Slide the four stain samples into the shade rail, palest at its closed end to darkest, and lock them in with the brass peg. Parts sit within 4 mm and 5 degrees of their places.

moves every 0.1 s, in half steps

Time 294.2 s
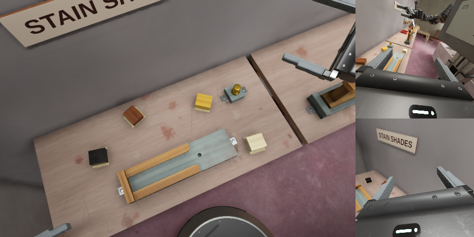C570 R552593325414507550544461581110e674588275 L455615225588507547547495412110e410617128

R500500500500500500465
R500504500499498497500
R499510502498496495500
R497522501493492490500
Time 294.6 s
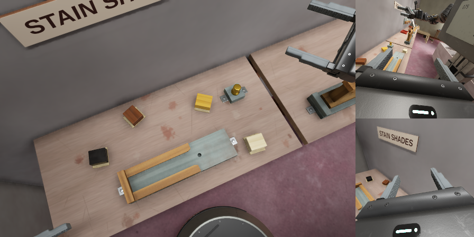C570 R552595325413510548541461582075e674587275 L455615225588507547547495412110e410617128

R496536500491488482500
R497548497487486476500
R499556493486482474500
R500562487484480473500
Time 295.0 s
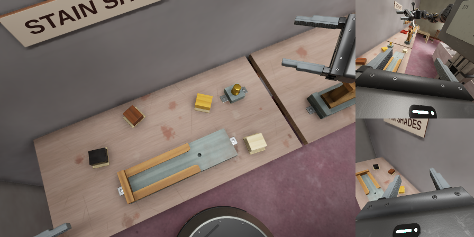C570 R551605324411528537525463589075e673584278 L455615225588507547547495412110e410617128

R501564483484482473500
R504564478484482473500
R504564473485482471500
R506566468485480471500
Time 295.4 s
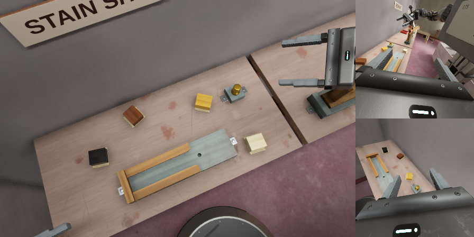C570 R552618319415548521506470595075e670580283 L455615225588507547547495412110e410617128

R509568462484480473500
R511570457484482473500
R512574450484482473500
R513578444485480471500
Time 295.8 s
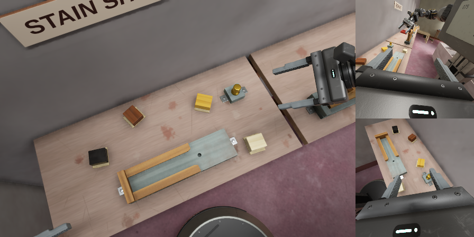C570 R554633310424565503489482598075e666577289 L455615225588507547547495412110e410617128

R512582440485480471500
R512588437486482474500
R510590436487484476500
R507588442488486479500
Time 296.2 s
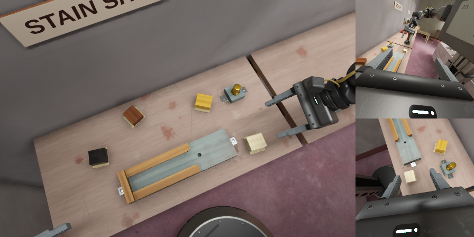C570 R556651297438578487474495596075e659575297 L455615225588507547547495412110e410617128

R500578456491490485500
R496562471493492490500
R492542483
R494520493
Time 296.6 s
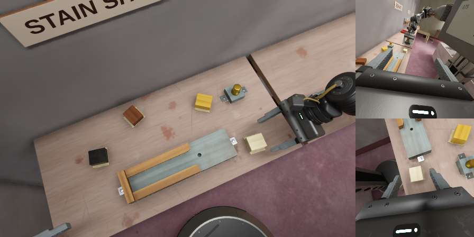C570 R555663292444580482469500595075e650577305 L455615225588507547547495412110e410617128

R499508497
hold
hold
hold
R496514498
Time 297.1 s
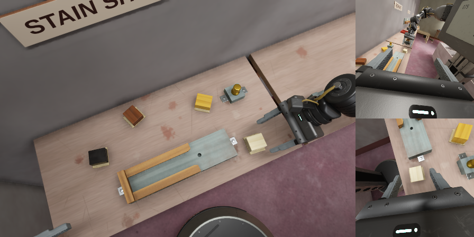C570 R555663292443580482470500595075e649577305 L455615225588507547547495412110e410617128

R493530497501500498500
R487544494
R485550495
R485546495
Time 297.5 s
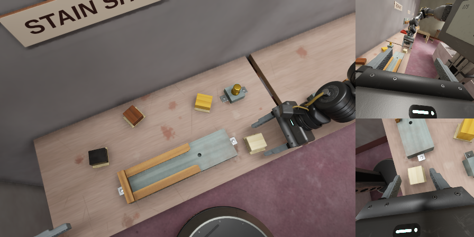C570 R553671291444581482470500595075e644580309 L455615225588507547547495412110e410617128

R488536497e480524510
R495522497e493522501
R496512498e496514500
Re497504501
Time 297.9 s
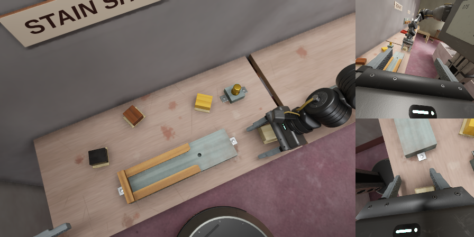C570 R551677290444581482470500595075e641584310 L455615225588507547547495412110e410617128

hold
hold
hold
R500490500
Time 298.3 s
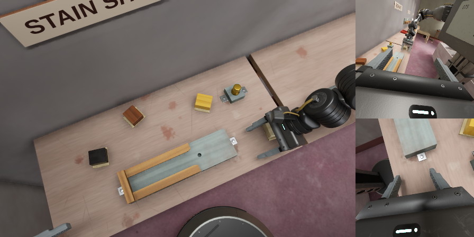C570 R551677290444581482470500595075e641584310 L455615225588507547547495412110e410617128

R502476501
R510462507
R525454514501500498500
R550454530503500495500
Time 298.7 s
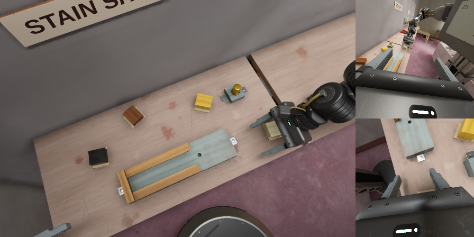C570 R553670292444581482470500595075e645581308 L455615225588507547547495412110e410617128

R572460544502500490500
R580476550502500490500
R571492546502500492500
R549508532503500495500
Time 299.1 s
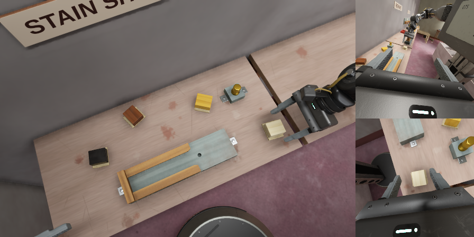C570 R568665301449584484470500595075e657577299 L455615225588507547547495412110e410617128

R525514518503500495500
R508512506
hold
hold
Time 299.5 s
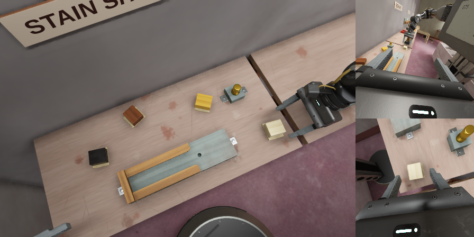C570 R571667303451586485470500595075e658577298 L455615225588507547547495412110e410617128

hold
hold
hold
R494510499
R488524497
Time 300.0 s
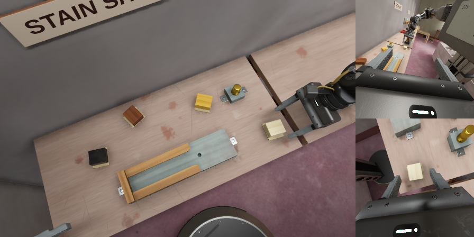C570 R571668303451586485470500595075e657577299 L455615225588507547547495412110e410617128

R484534492500502500500
R484538492
R485534493
R488526497
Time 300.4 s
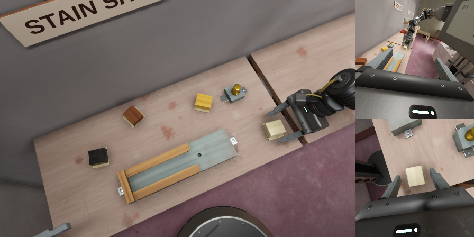C570 R567675302451586485471500596075e652579303 L455615225588507547547495412110e410617128

R491516496
R495510497
hold
hold
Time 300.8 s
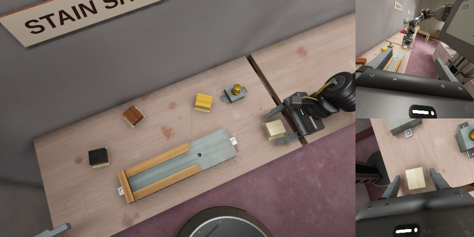C570 R566677301451586485471500596075e650580304 L455615225588507547547495412110e410617128

hold
R502500501500500500460
R500500500500500500460
R500500500500500500460
hold
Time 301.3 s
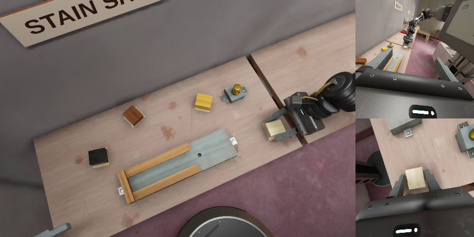C570 R566677301451586485471500596042e651580304 L455615225588507547547495412110e410617128

hold
hold
R500492500
R496480498
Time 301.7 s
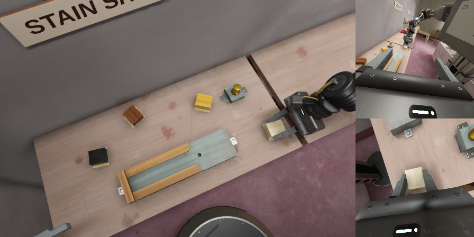C570 R566676301451586485471500596041e651580304 L455615225588507547547495412110e410617128

R479464493
R455448483498498499500e478488519
R426444474498494499500e454484538
R407454468500492500500e423490552
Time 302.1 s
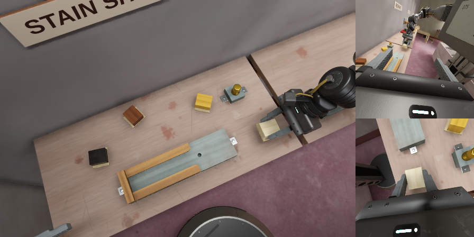C570 R556666298451586484469500595041e647578307 L455615225588507547547495412110e410617128

R393470464500492500500
R391480460500492500500
R389488459499492502500
R387496459499492502500
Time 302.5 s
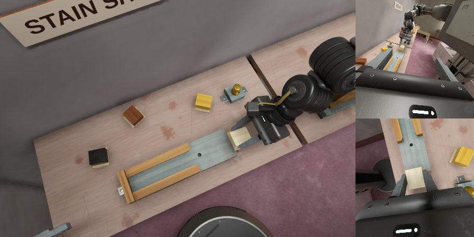C570 R533663290452586481463500593041e624578319 L455615225588507547547495412110e410617128

R396506463500494500500e370510533
R408514466500494500500e382508522
R430518474
R458522485
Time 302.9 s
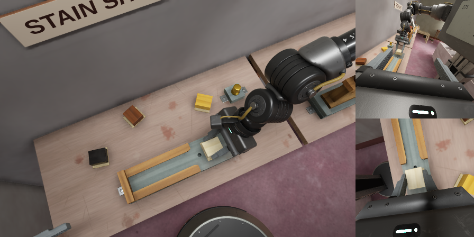C570 R516666283453586479460501592041e600580324 L455615225588507547547495412110e410617128

R483516494502498501500
R496508498
R500502500500500500500
hold
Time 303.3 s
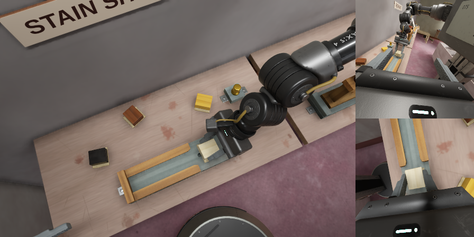C570 R514668283453586479459500591041e597582324 L455615225588507547547495412110e410617128

hold
hold
hold
R498506499
R492514498
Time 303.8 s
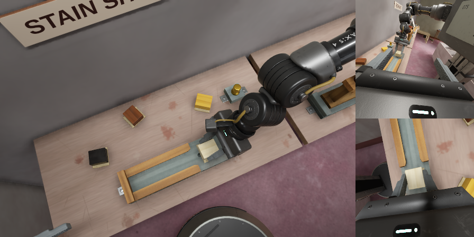C570 R514669283453586479459500591041e597582324 L455615225588507547547495412110e410617128

R488518497
R486516496
R485512493
R485508493
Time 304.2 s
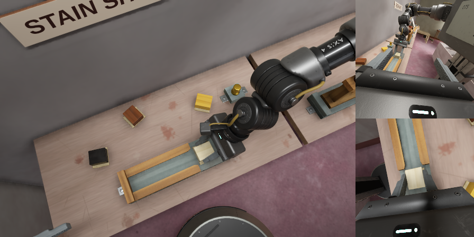C570 R511672282453586479459500591041e594585324 L455615225588507547547495412110e410617128

R482502492
R477502487
R466500484
R456500480
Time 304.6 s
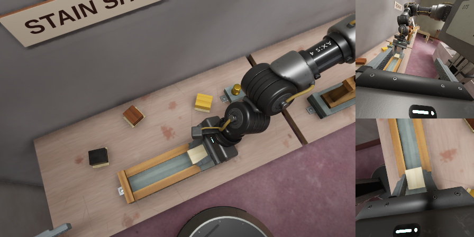C570 R506672279453586479459500591041e588586324 L455615225588507547547495412110e410617128

R445500477
R436500472
R429500467e418502486
R427500466e417498484
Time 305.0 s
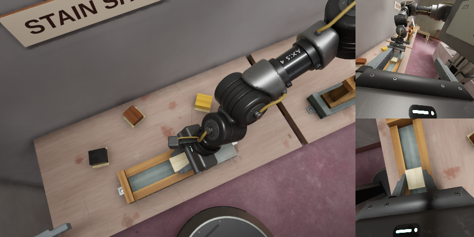C570 R492672273453586479459500591041e573587322 L455615225588507547547495412110e410617128

R427500468
R427500468
R427500468
R428500469
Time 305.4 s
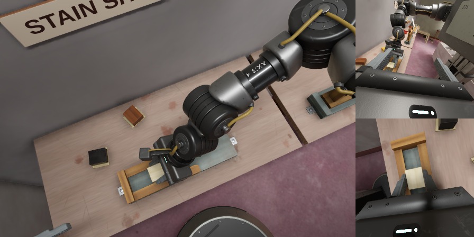C570 R477672267454586479459500591041e557588317 L455615225588507547547495412110e410617128

R436500471
R446500475
R458500481
R468500488
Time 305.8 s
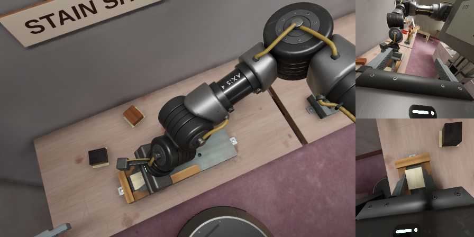C570 R467672262453586479459500591041e546588312 L455615225588507547547495412110e410617128

R479500493
R487500494
R495500497
hold
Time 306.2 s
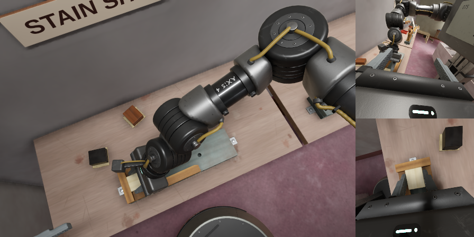C570 R465672261454586479459500591041e543589310 L455615225588507547547495412110e410617128

hold
R496498498499500502510
R496498498499500502509
hold
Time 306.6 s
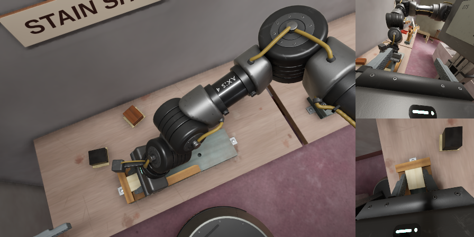C570 R464671261453586479459500591050e544589310 L455615225588507547547495412110e410617128

R498498499
hold
hold
hold
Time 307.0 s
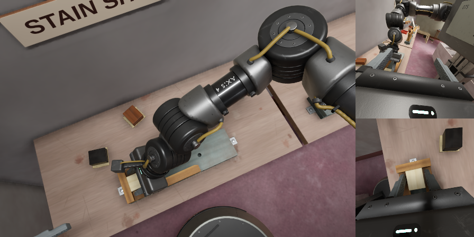C570 R464671261453586479459500591050e544589310 L455615225588507547547495412110e410617128

hold
hold
R500488500500500500525
R503476503
R511466514500504500500
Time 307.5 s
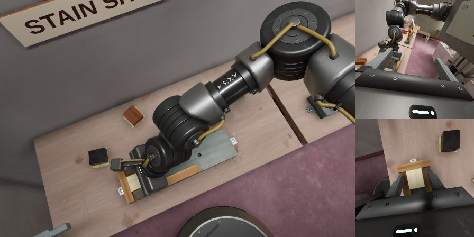C570 R465668262453586479460500592068e544587311 L455615225588507547547495412110e410617128

R525462527499508502500
R546464548500514504500
R563470569500520504500e583478540
R573478580499524506500e602482543
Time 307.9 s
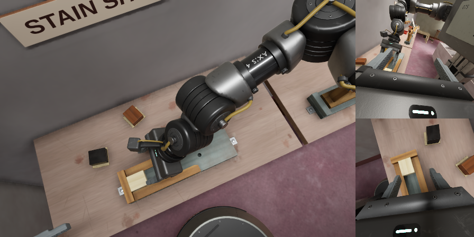C570 R475661273448584485470499596075e555582317 L455615225588507547547495412110e410617128

R575486581499524506500
R576492584499524506500
R572494582499524506500
R572498582499524506500
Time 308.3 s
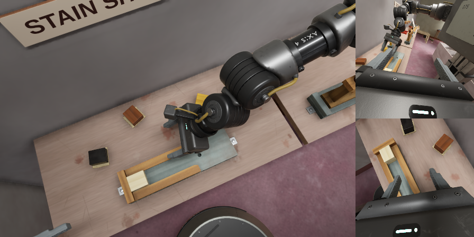C570 R490659290442582494488499599075e578582324 L455615225588507547547495412110e410617128

R574500583499524506500
R574502583499524506500e607498501
R573506585499524506500
R573510585499524506500
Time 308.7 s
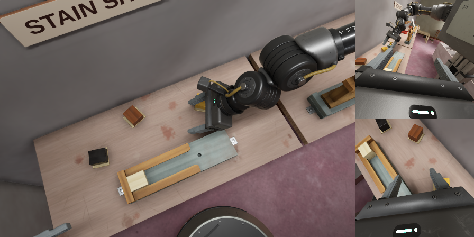C570 R505660307439579504505499600075e601582324 L455615225588507547547495412110e410617128

R570512583499524506500
R561518577500522504500
R549520567500518504500
R532522546501514503500
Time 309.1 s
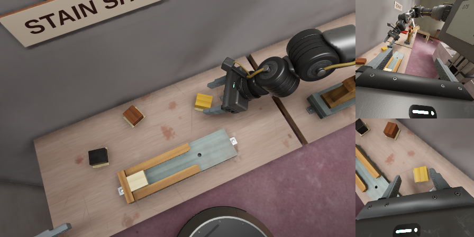C570 R517664322437577512519500598075e617584321 L455615225588507547547495412110e410617128

R514520526499508502500
R502514510
hold
hold
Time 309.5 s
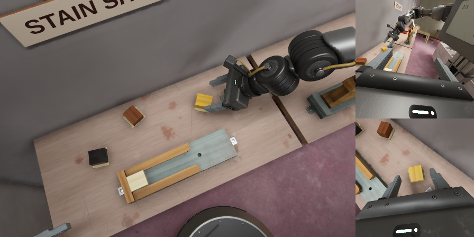C570 R518666324437577513521500598075e619586320 L455615225588507547547495412110e410617128

hold
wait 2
R495510502
R490524502
R485534504e476516504
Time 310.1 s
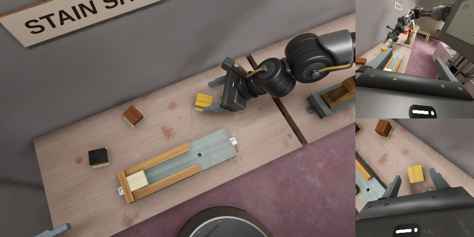C570 R517669324437577513521500598075e617587320 L455615225588507547547495412110e410617128

R480538504e471518504
R483534503e474516503
R488526501
R493516501502502501500
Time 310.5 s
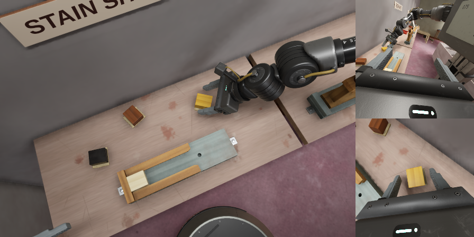C570 R513676325437577513521500598075e612590321 L455615225588507547547495412110e410617128

R496510500
hold
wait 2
R500500500500500500460
R500500500500500500460
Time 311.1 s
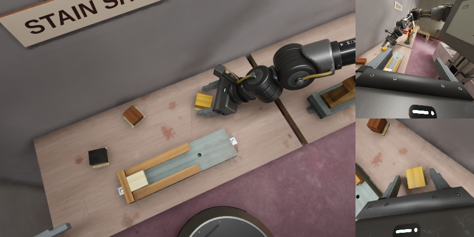C570 R513677325437576514522500598075e611592321 L455615225588507547547495412110e410617128

R500500500500500500460
R500500500500500500462
hold
hold
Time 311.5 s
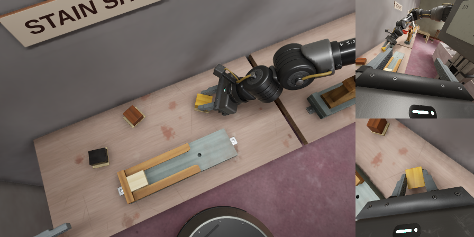C570 R513677325437576514522500598041e611592321 L455615225588507547547495412110e410617128

hold
hold
R500492500
R501480498500498500500
R500464485500492500500
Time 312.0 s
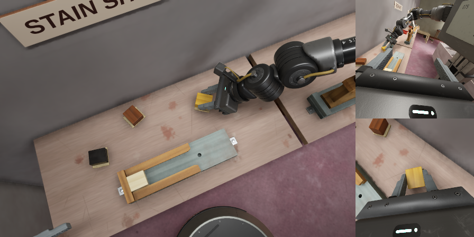C570 R513674325437576514521500598041e612591321 L455615225588507547547495412110e410617128

R502448461500482500500
R503442437500474500500
R503454422500466500500
R502468415500462500500
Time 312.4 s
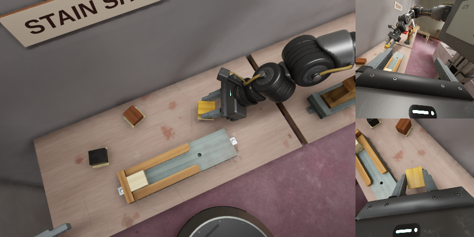C570 R514664311435576502501499600041e615586321 L455615225588507547547495412110e410617128

R502480415498462499500
R505492414498462499500
R504498411500460500500e487498505
R503506418500464500500e478502505
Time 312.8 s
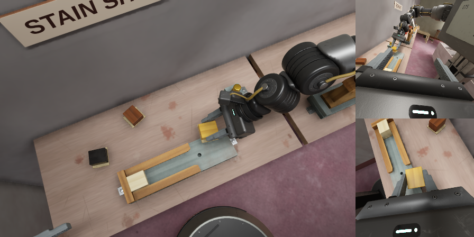C570 R514663294438577484474499597041e614585322 L455615225588507547547495412110e410617128

R502514428500468500500e476508504
R504520444498474499500
R503522464498484499500
R501518483500494500500
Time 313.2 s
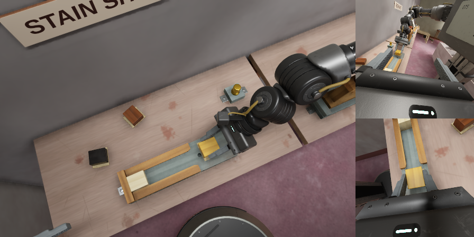C570 R515667284441577474460500592041e609587322 L455615225588507547547495412110e410617128

hold
hold
hold
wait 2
R496508498499500502500
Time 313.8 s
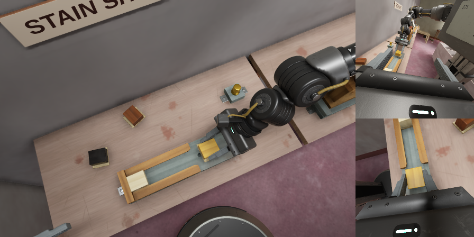C570 R515667283441577474460500592041e609588322 L455615225588507547547495412110e410617128

R493514497
R491518496
R488516497
R485512495
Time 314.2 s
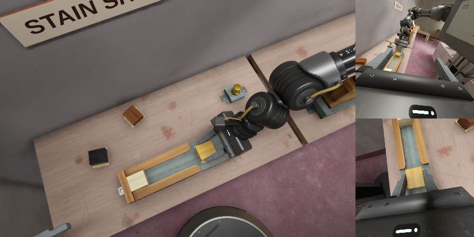C570 R512671283441576474460500592041e607590322 L455615225588507547547495412110e410617128

R484508492
R479504488
R474502486
R462500482
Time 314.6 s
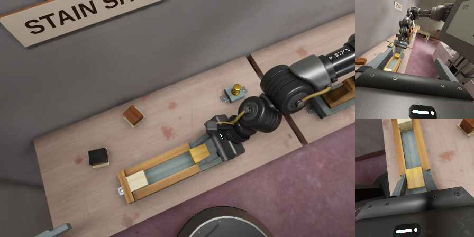C570 R508671280441576474460499592041e602592322 L455615225588507547547495412110e410617128

R452500480
R437500473e427504501
R429500467
R421500466
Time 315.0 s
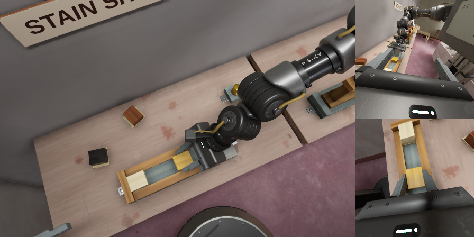C570 R495671274441576474460500591041e588593323 L455615225588507547547495412110e410617128

R419500465
R428500469
R440500472
R453500478
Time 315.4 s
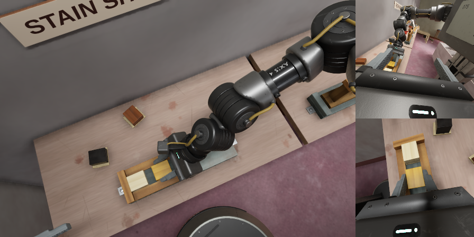C570 R480671268441576474460500592041e572595320 L455615225588507547547495412110e410617128

R464500483
R476500491
R485500493
hold
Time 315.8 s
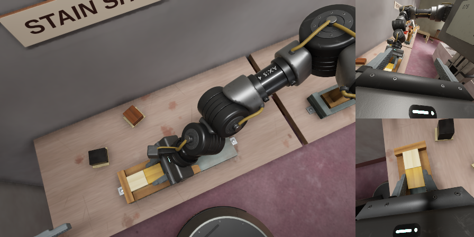C570 R476671266441576474460500591041e566596318 L455615225588507547547495412110e410617128

hold
hold
R496498498500500500510
R498498499500500500509
hold
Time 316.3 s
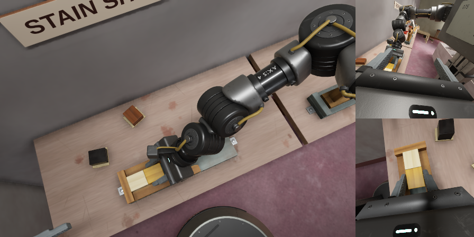C570 R476671266441576474459500591050e566596318 L455615225588507547547495412110e410617128

R500498500
hold
hold
hold
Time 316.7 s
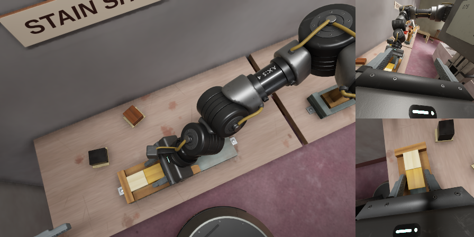C570 R476671266441576474459500591050e566596318 L455615225588507547547495412110e410617128

hold
hold
R500490500500500500525
R499478502
R490466513500508500500
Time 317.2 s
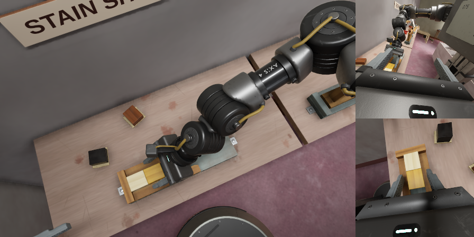C570 R476668267441576474460500592067e566594319 L455615225588507547547495412110e410617128

R479460526500516500500
R465464543499526502500e486470502
R459472556499534502500
R458482562499538502500
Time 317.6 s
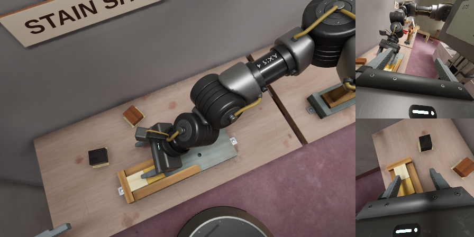C570 R469661276436576486479500598075e563589319 L455615225588507547547495412110e410617128

R461486561502540501500
R464490558502540501500
R470492555501540503500
R476496553501540503500
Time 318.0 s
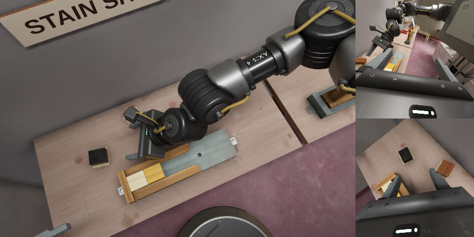C570 R462660288434575505507500600075e559588318 L455615225588507547547495412110e410617128

R483500552502540501500
R486502549502540501500
R490502546501540503500
R495504544499540502500
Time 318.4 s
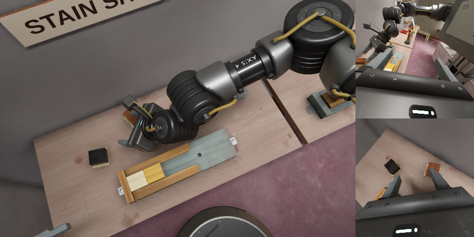C570 R459660298437574524535499594075e555589316 L455615225588507547547495412110e410617128

R500506544499540502500
R505510542502540501500
R508512539502540501500
R511516534502536501500
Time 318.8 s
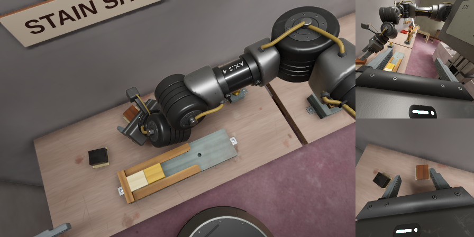C570 R460662306446574540560500580075e550592313 L455615225588507547547495412110e410617128

R511518529502530501500
R507520523500522500500
R504518515500514500500
R501510507
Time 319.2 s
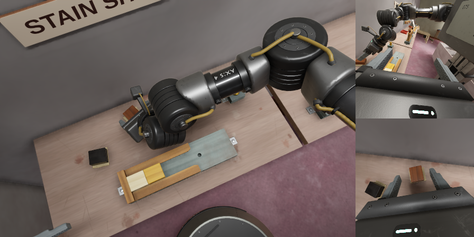C570 R461666311452573548570500571075e547595311 L455615225588507547547495412110e410617128

R501504503
hold
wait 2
R496510505
R491524509e495504496
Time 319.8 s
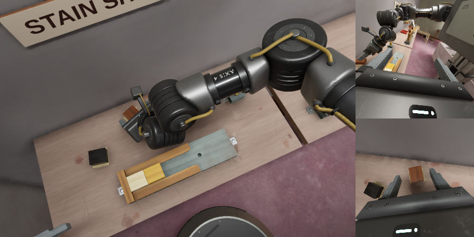C570 R461667311452573548570500571075e547596310 L455615225588507547547495412110e410617128

R490536513
R488536512
R489534510
R491526509
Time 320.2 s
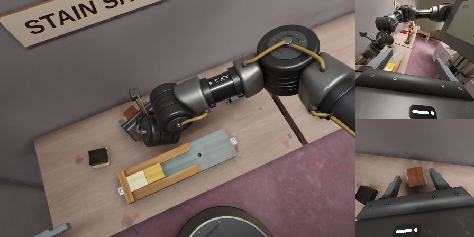C570 R459674313452573548570500571075e545598309 L455615225588507547547495412110e410617128

R495516506
R497510503
hold
hold
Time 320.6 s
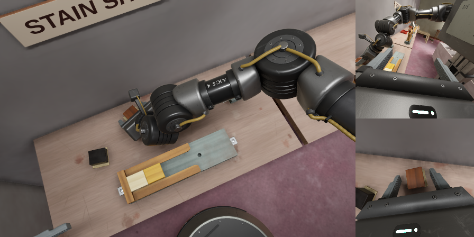C570 R458677314452573548570500571075e545600308 L455615225588507547547495412110e410617128

hold
R500500500500500500460
R500500500500500500460
R500500500500500500460
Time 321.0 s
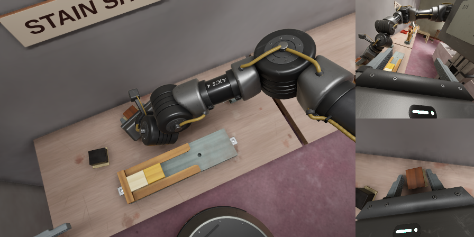C570 R457677314452573548570500571052e545600308 L455615225588507547547495412110e410617128

R501500498500500500472
hold
hold
R502492501
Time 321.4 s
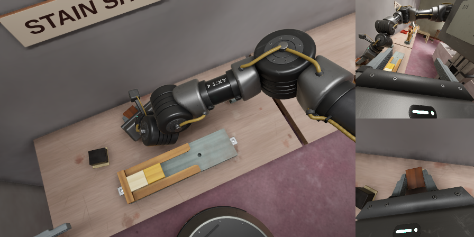C570 R458677314452573548570500571041e545600308 L455615225588507547547495412110e410617128

R502480501500498500500
R507466499499490502500
R516456494500480500500
R525454489500470500500
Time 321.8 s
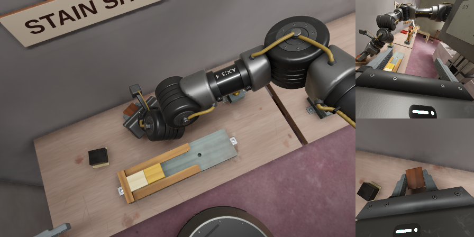C570 R460669313447573543563500578041e549595311 L455615225588507547547495412110e410617128

R533462486500464500500
R539474483500462500500
R542480480500462500500
R547486475500462500500
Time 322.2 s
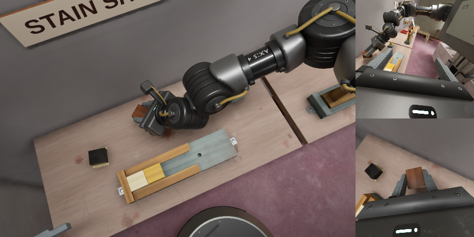C570 R468664310438573528541499591041e562589319 L455615225588507547547495412110e410617128

R549486474499462502500
R555490471497462501500
R559492468498462499500e574488517
R562496465500462500500e569486512
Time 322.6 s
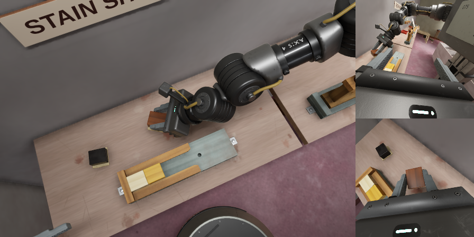C570 R479662303433573510515500599041e577587323 L455615225588507547547495412110e410617128

R568498463500462500500
R571500460500462500500
R575502457500462500500
R580504456500462500500
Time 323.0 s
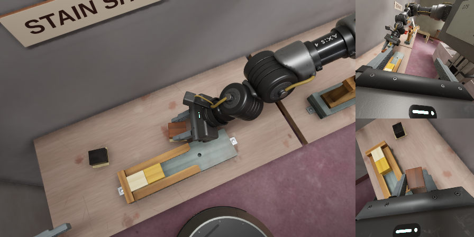C570 R494662295432573492488499599041e592585324 L455615225588507547547495412110e410617128

R586508452498462499500
R584512451498464499500
R578514455498468499500e558496494
R561516464500476500500
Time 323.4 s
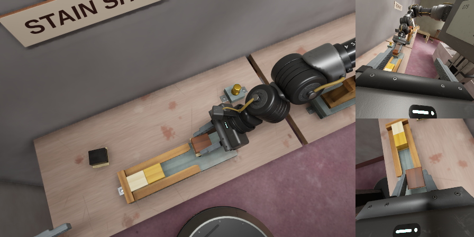C570 R511665285436573476464500593041e606585323 L455615225588507547547495412110e410617128

R540518476500484500500
R518514489
R505506498
R500502500500500500500
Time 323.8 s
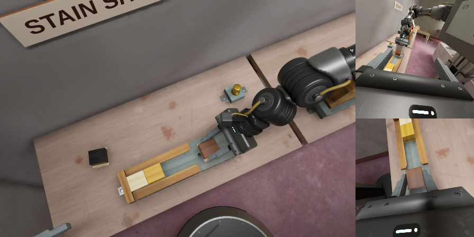C570 R515667283438573473460500592041e610586322 L455615225588507547547495412110e410617128

R500500500
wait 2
R496508498
R493514497
R489518495
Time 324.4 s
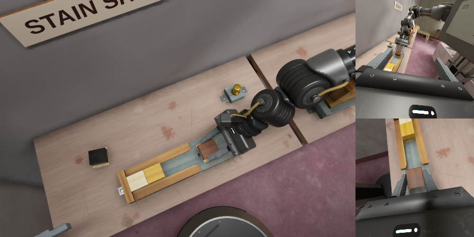C570 R514668283438573473460500592041e609587322 L455615225588507547547495412110e410617128

R489518495
R487514494
R484506492
R480502491
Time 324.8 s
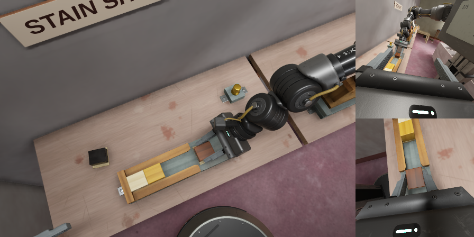C570 R511671282438573473460500592041e605590322 L455615225588507547547495412110e410617128

R475502488
R467500485
R456500480
R446500475e435504503
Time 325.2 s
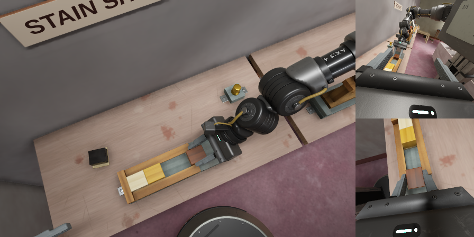C570 R505671279438573473460500592041e598591323 L455615225588507547547495412110e410617128

R438500471
R439500474
R447500477
R458500481
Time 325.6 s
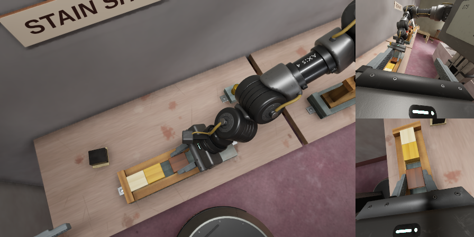C570 R492671274438573473460500592041e584592323 L455615225588507547547495412110e410617128

R467500485
R478500490
R487500494
hold
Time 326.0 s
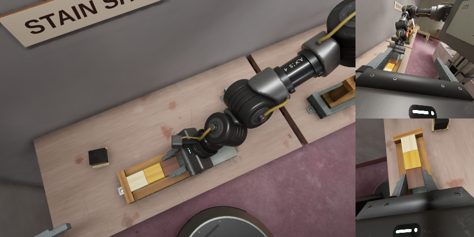C570 R488671271438573473460500592041e579593322 L455615225588507547547495412110e410617128

hold
hold
hold
R498498499500500500510
R498496499500500500509
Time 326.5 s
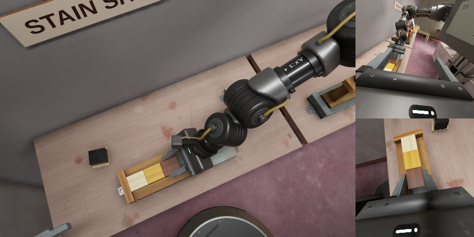C570 R488671271438573473460500592041e579593322 L455615225588507547547495412110e410617128

hold
hold
R502500501
hold
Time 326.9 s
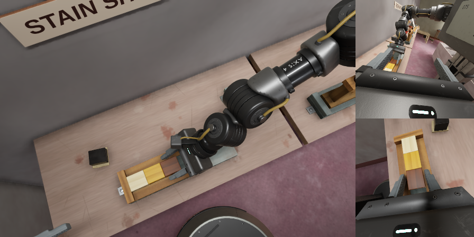C570 R487671271438573473460500591050e578593322 L455615225588507547547495412110e410617128

hold
hold
hold
R500490500500500500525
R497478501
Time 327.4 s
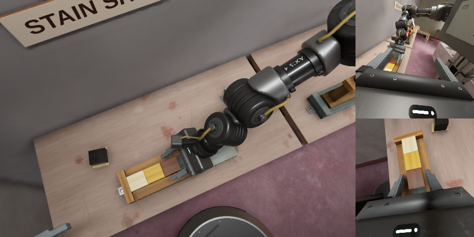C570 R487669271438573473460500592061e579593322 L455615225588507547547495412110e410617128

R485462504
R466454506500504500500
R435458512500508500500
R407466521500512500500e424474487
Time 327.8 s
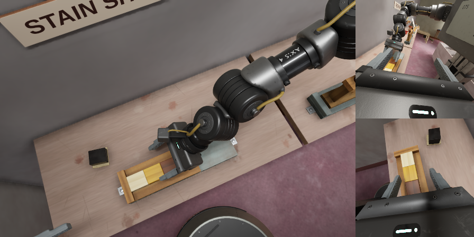C570 R478661273437573475463500593075e573587322 L455615225588507547547495412110e410617128

R392480525500514500500e414482480
R385490524499516502500e410496471
R386504522499516502500e412508466
R389512521499516502500
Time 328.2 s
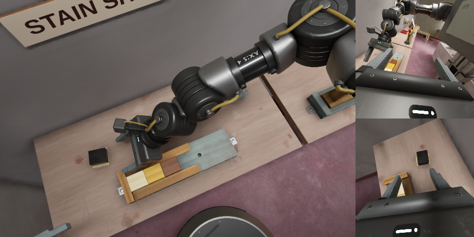C570 R454660278434573481473501596075e555585317 L455615225588507547547495412110e410617128

R403520519502514501500
R418526515502512501500
R443526509
R468524503
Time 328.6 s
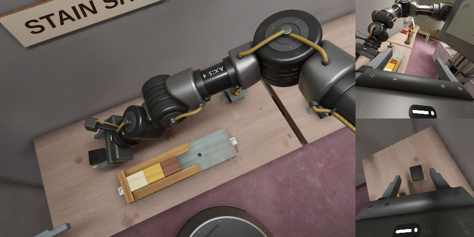C570 R439665281433573486480500598075e542590309 L455615225588507547547495412110e410617128

R488514501
hold
hold
hold
hold
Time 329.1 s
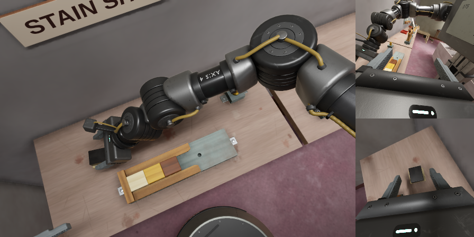C570 R438666281433573486480500598075e541591308 L455615225588507547547495412110e410617128

R496512498
R490524498500498500500
R484536497
R482538496500498500500
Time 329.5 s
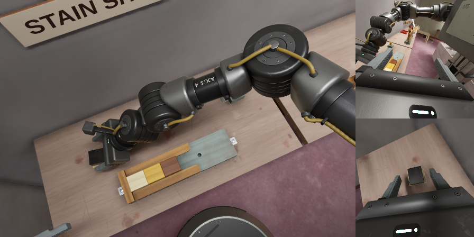C570 R436671280433573485479500598075e539594306 L455615225588507547547495412110e410617128

R485534495
R488526497
R494516499
R496510498
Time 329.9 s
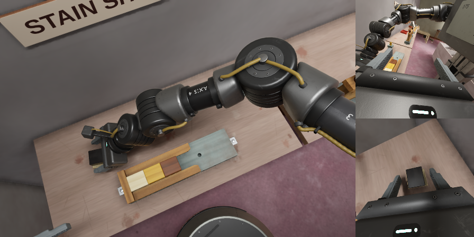C570 R434676280433573485478500598075e536598302 L455615225588507547547495412110e410617128

hold
R500502500
hold
hold
hold
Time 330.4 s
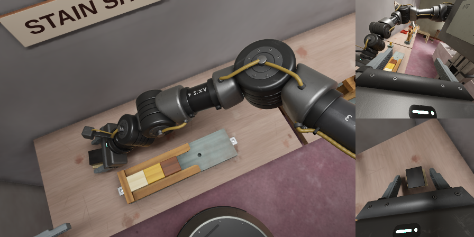C570 R434677280433573485478500598075e536598302 L455615225588507547547495412110e410617128

R500498500500500500460
R500498500500500500460
R500500500500500500462
R500500500
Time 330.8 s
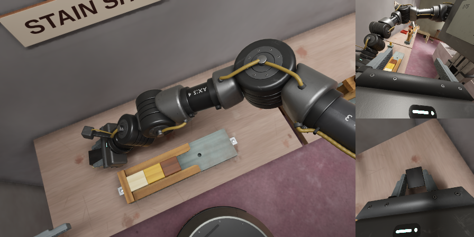C570 R434677280433573485478500598041e536598302 L455615225588507547547495412110e410617128

hold
hold
R502494501
R504482500
R517462501500498500500
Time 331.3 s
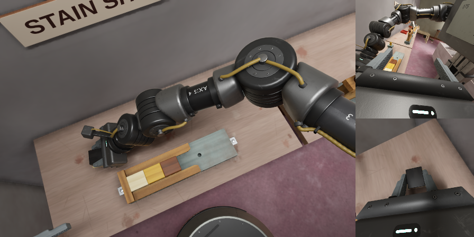C570 R434675280433573485479500598041e536597303 L455615225588507547547495412110e410617128

R539446502500496500500
R563440503500494500500
R584446504500494500500
R599456504497494501500
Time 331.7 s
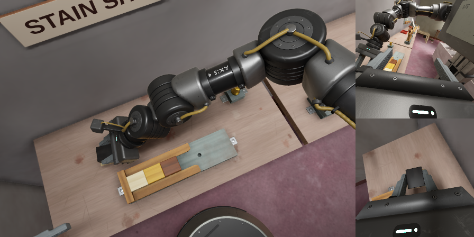C570 R445664280433573484476499597041e546589312 L455615225588507547547495412110e410617128

R606466505498492499500e590468548
R610476505498492499500e593468543
R608482506500492500500e594478535
R610490505500492500500e601490529
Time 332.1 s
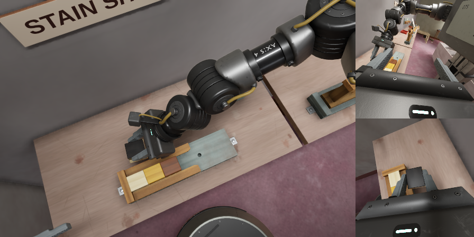C570 R467659281434572480471500596041e565584321 L455615225588507547547495412110e410617128

R610492505500490500500e602490523
R613498504498490499500
R610502505498492499500
R610510505500492500500
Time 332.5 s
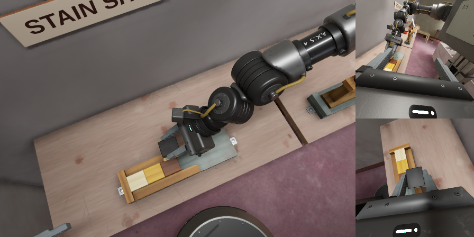C570 R490658282435572476465500594041e587582324 L455615225588507547547495412110e410617128

R610516505500492500500
R601526505500492500500
R584534504498494499500
R559536501e553510491
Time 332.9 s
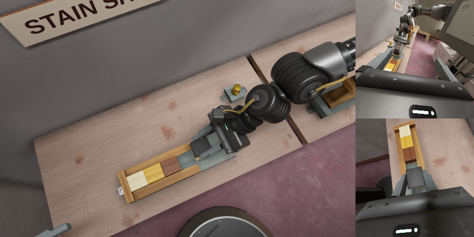C570 R511662283436572473460500592041e607585323 L455615225588507547547495412110e410617128

R532532502500498500500
R513522501
hold
hold
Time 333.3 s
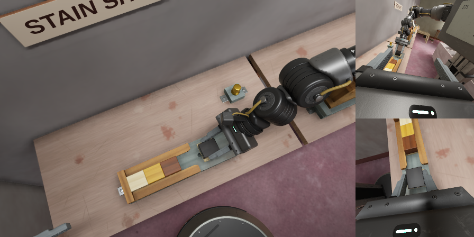C570 R515667284437572472460500591041e611587322 L455615225588507547547495412110e410617128

hold
hold
R500500500
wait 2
R496508498
R494516495
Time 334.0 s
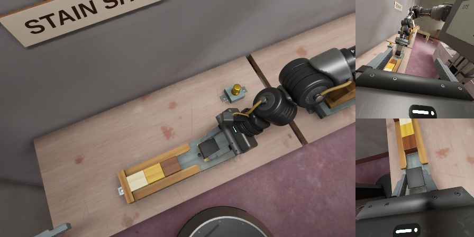C570 R515668283437572472460500591041e611587322 L455615225588507547547495412110e410617128

R490518493501500498500
R486516496
R485512495
R484508492
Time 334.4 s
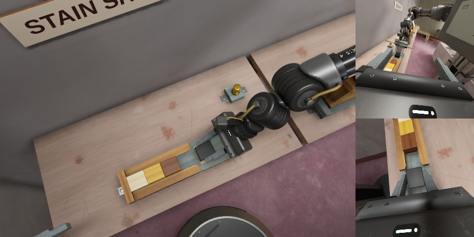C570 R512671282437573472459500591041e607589322 L455615225588507547547495412110e410617128

R480504491
R473504487500500500500
R464502483
R455502479
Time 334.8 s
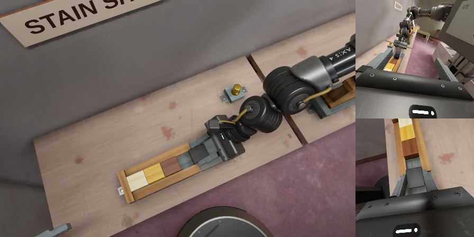C570 R507671280437573472459500591041e601591323 L455615225588507547547495412110e410617128

R456502480
R464502483
R476502489
R487502494
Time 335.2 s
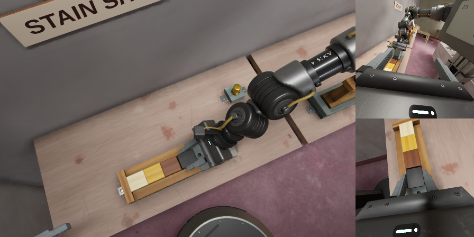C570 R499671276437573472459500591041e593592323 L455615225588507547547495412110e410617128

R495502497
hold
hold
hold
R496500498500500500510
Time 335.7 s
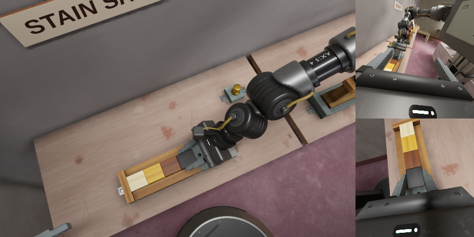C570 R499671276437573472459500591041e592593323 L455615225588507547547495412110e410617128

R498500499
hold
hold
hold
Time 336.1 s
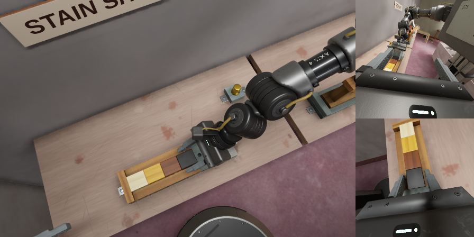C570 R499671276437573472459500591051e592593323 L455615225588507547547495412110e410617128

hold
hold
hold
hold
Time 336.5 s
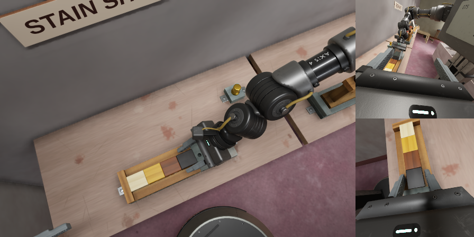C570 R499671276437573472459500591051e592593323 L455615225588507547547495412110e410617128

R500488500e497486503
R503476503
R510464511500504500500
R523458526500510500500
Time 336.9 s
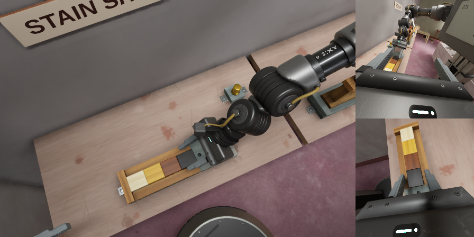C570 R500666278437573473461500592051e593589324 L455615225588507547547495412110e410617128

R544458549501518498500
R561462568499526497500
R569470578499530497500
R574476583500532496500e594472482
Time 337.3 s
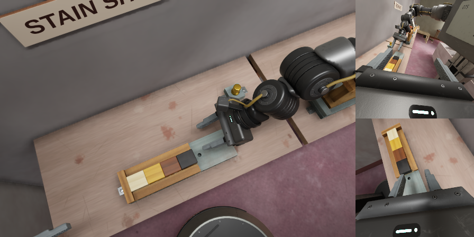C570 R513658292434574485479501598051e610582323 L455615225588507547547495412110e410617128

R574484583500532496500e590474478
R572488586502532496500e587478474
R572494586502532496500e581484472
R572496586501534498500e574488468
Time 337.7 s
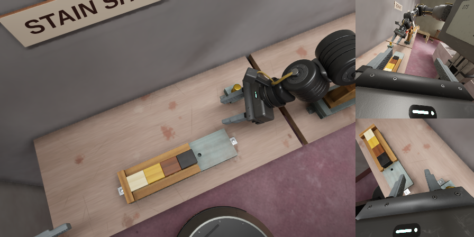C570 R528656310434575501502501600051e628578317 L455615225588507547547495412110e410617128

R574500587499534497500
R572504588500534496500
R562512581500530496500
R549520571501526498500
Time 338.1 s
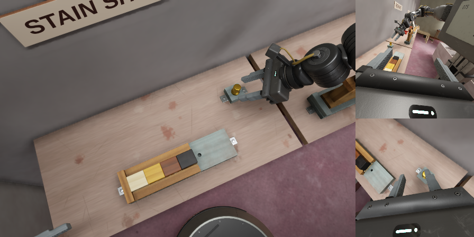C570 R542658327438577515525501597051e641577311 L455615225588507547547495412110e410617128

R529522547501518498500
R512520526
R502512510
R501504503500502500500
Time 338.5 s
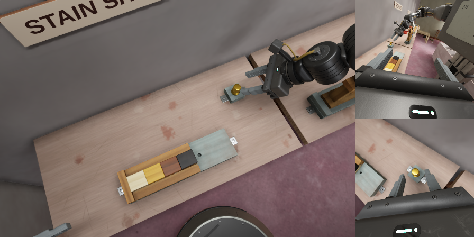C570 R544661332439577519530500595051e642578310 L455615225588507547547495412110e410617128

hold
hold
R498500499
hold
hold
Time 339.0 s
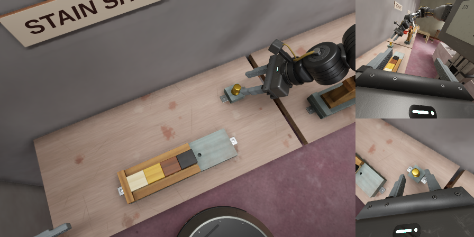C570 R544661332439577519531500595051e642578311 L455615225588507547547495412110e410617128

hold
R495512502
R489526504
R485538504
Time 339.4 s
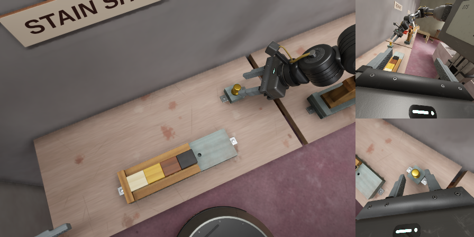C570 R543664332439577519531500595051e640579312 L455615225588507547547495412110e410617128

R482542505
R483538503
R489528504
R493518501
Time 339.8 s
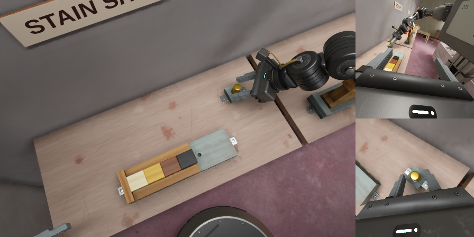C570 R540672333439577519531500595051e635583314 L455615225588507547547495412110e410617128

R497512501
Re494496504
hold
hold
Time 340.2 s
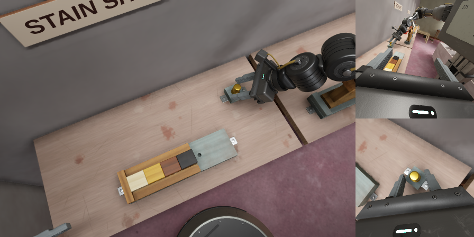C570 R539673333439577519531500595051e633583315 L455615225588507547547495412110e410617128

R500500500500500500460
R500498500500500500460
R500498500500500500460
R500500500502500501460
R500500500502500501468
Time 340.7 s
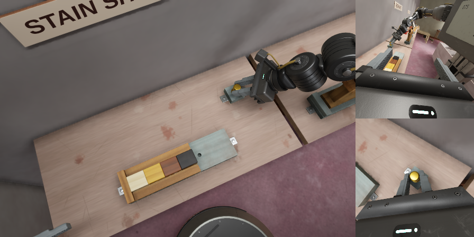C570 R539672333439577520531500595023e633583315 L455615225588507547547495412110e410617128

hold
hold
hold
R500494500
R500486500
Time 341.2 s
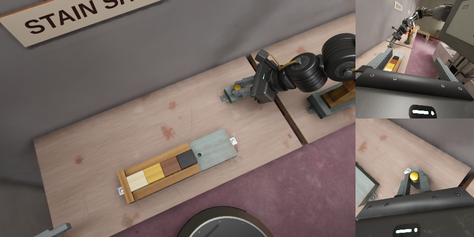C570 R539672333439577520531500595023e634583315 L455615225588507547547495412110e410617128

R498474499
R497468497500498500500
R491464482500492500500
R480464462500484500500
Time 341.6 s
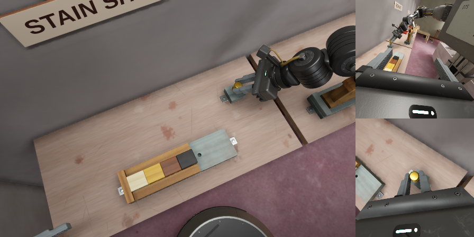C570 R538665331438577518527500596023e635580314 L455615225588507547547495412110e410617128

R466470436500474500500
R455476417500466500500
R450482408498464499500
R447488405498462499500e450494523
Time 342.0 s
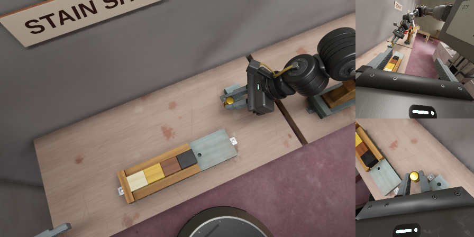C570 R529661314436577503505500600023e631579316 L455615225588507547547495412110e410617128

R448492408500462500500e441496523
R450494408499462502500e437498522
R452498409499462502500e433504520
R450502408500462500500e426508521
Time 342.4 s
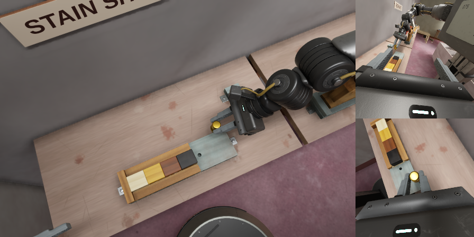C570 R519660296438577486477500597023e618579321 L455615225588507547547495412110e410617128

R455508415500466500500e429516516
R461512427499472502500e433514511
R474518451499480502500e453514507
R487518472500488500500e474516503
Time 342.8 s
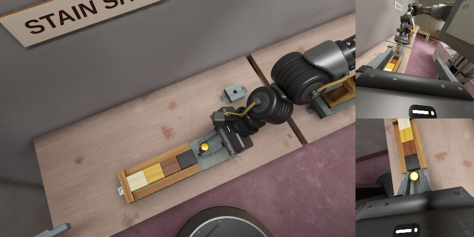C570 R511664282441577475460500592023e604582324 L455615225588507547547495412110e410617128

R498510490e491510500
hold
hold
hold
hold
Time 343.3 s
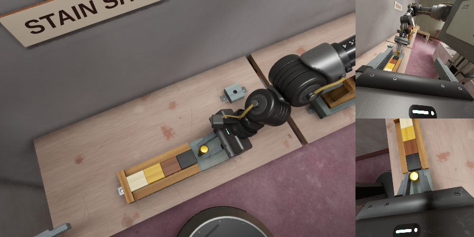C570 R511664282442577474459500591023e603583324 L455615225588507547547495412110e410617128

R495504497
R491508496
R491512496
R493514497
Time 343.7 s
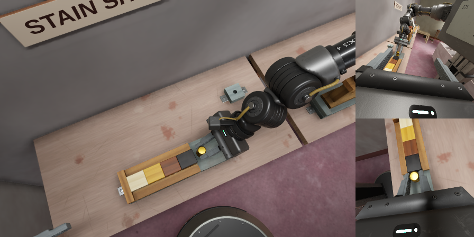C570 R510666281442577474459500591023e601584324 L455615225588507547547495412110e410617128

R496512498
R498510499
R500508500
R500506500
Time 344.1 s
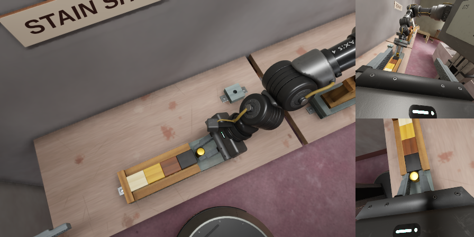C570 R509669281441577474459500591023e600586324 L455615225588507547547495412110e410617128

R502506501
hold
R500502500
hold
hold
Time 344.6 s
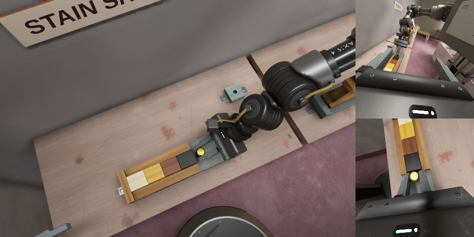C570 R509669281441577474459500591023e600587324 L455615225588507547547495412110e410617128

R500506500
R500512500
R500516500
R502516501
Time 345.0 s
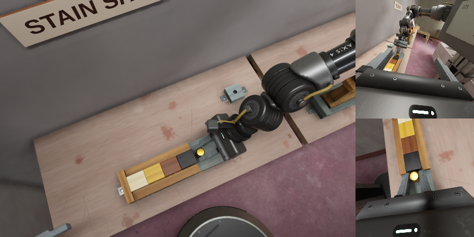C570 R509671281441576474459500591023e600588323 L455615225588507547547495412110e410617128

R502518501
R500518500
R500516500
R500514500
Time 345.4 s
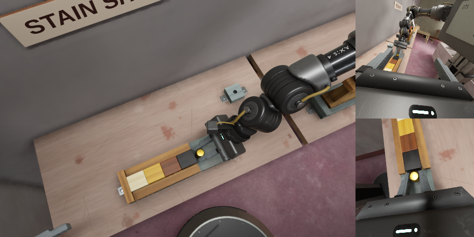C570 R509672281441576474459500591023e600589323 L455615225588507547547495412110e410617128

hold
hold
hold
R502504501
R502498501
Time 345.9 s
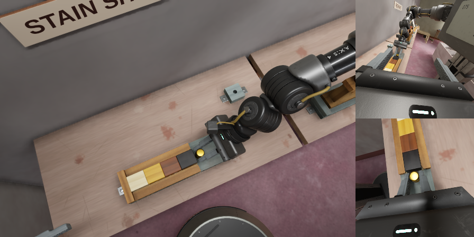C570 R509672281441576474459500591023e600589323 L455615225588507547547495412110e410617128

hold
hold
hold
R500500500500500500527
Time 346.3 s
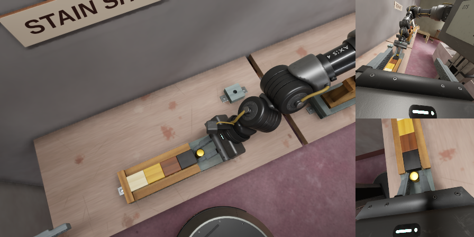C570 R509672281441577474459500591023e600589323 L455615225588507547547495412110e410617128

hold
hold
hold
hold
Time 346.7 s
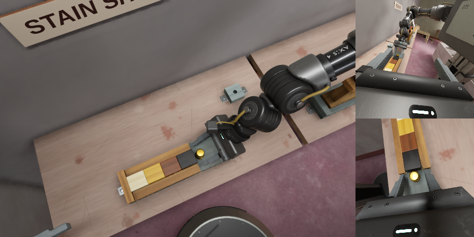C570 R509672281441577474459500591050e600589323 L455615225588507547547495412110e410617128

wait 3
R500490500
R502478501
R507460503
R517448506e522456504
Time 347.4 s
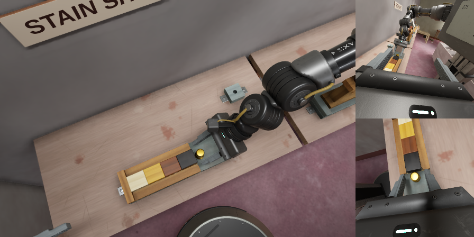C570 R510668281441577474459500591050e601586323 L455615225588507547547495412110e410617128

R532434512
R544426518
R550428521
R546438519
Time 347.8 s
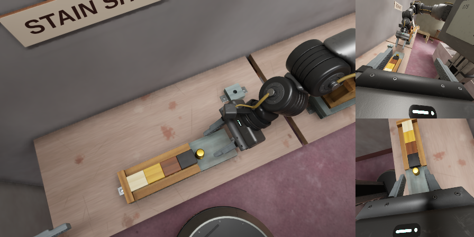C570 R518654285441577474460500591050e613576323 L455615225588507547547495412110e410617128

R535458514
R522474510
hold
hold
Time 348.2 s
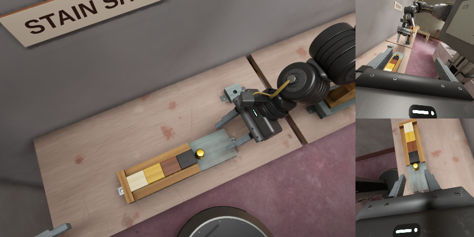C570 R523647287441577474459500591050e620572321 L455615225588507547547495412110e410617128

R500500500
hold
hold
hold
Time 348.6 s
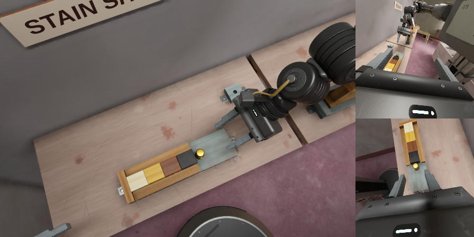C570 R523647287441577474459500591050e620572321 L455615225588507547547495412110e410617128

hold
hold
hold
hold
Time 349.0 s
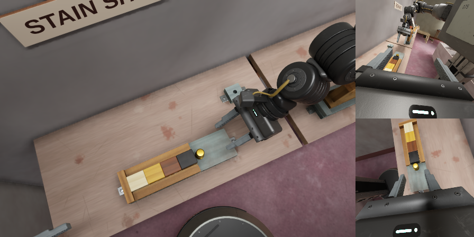C570 R523647287441577474459500591050e620572321 L455615225588507547547495412110e410617128

done
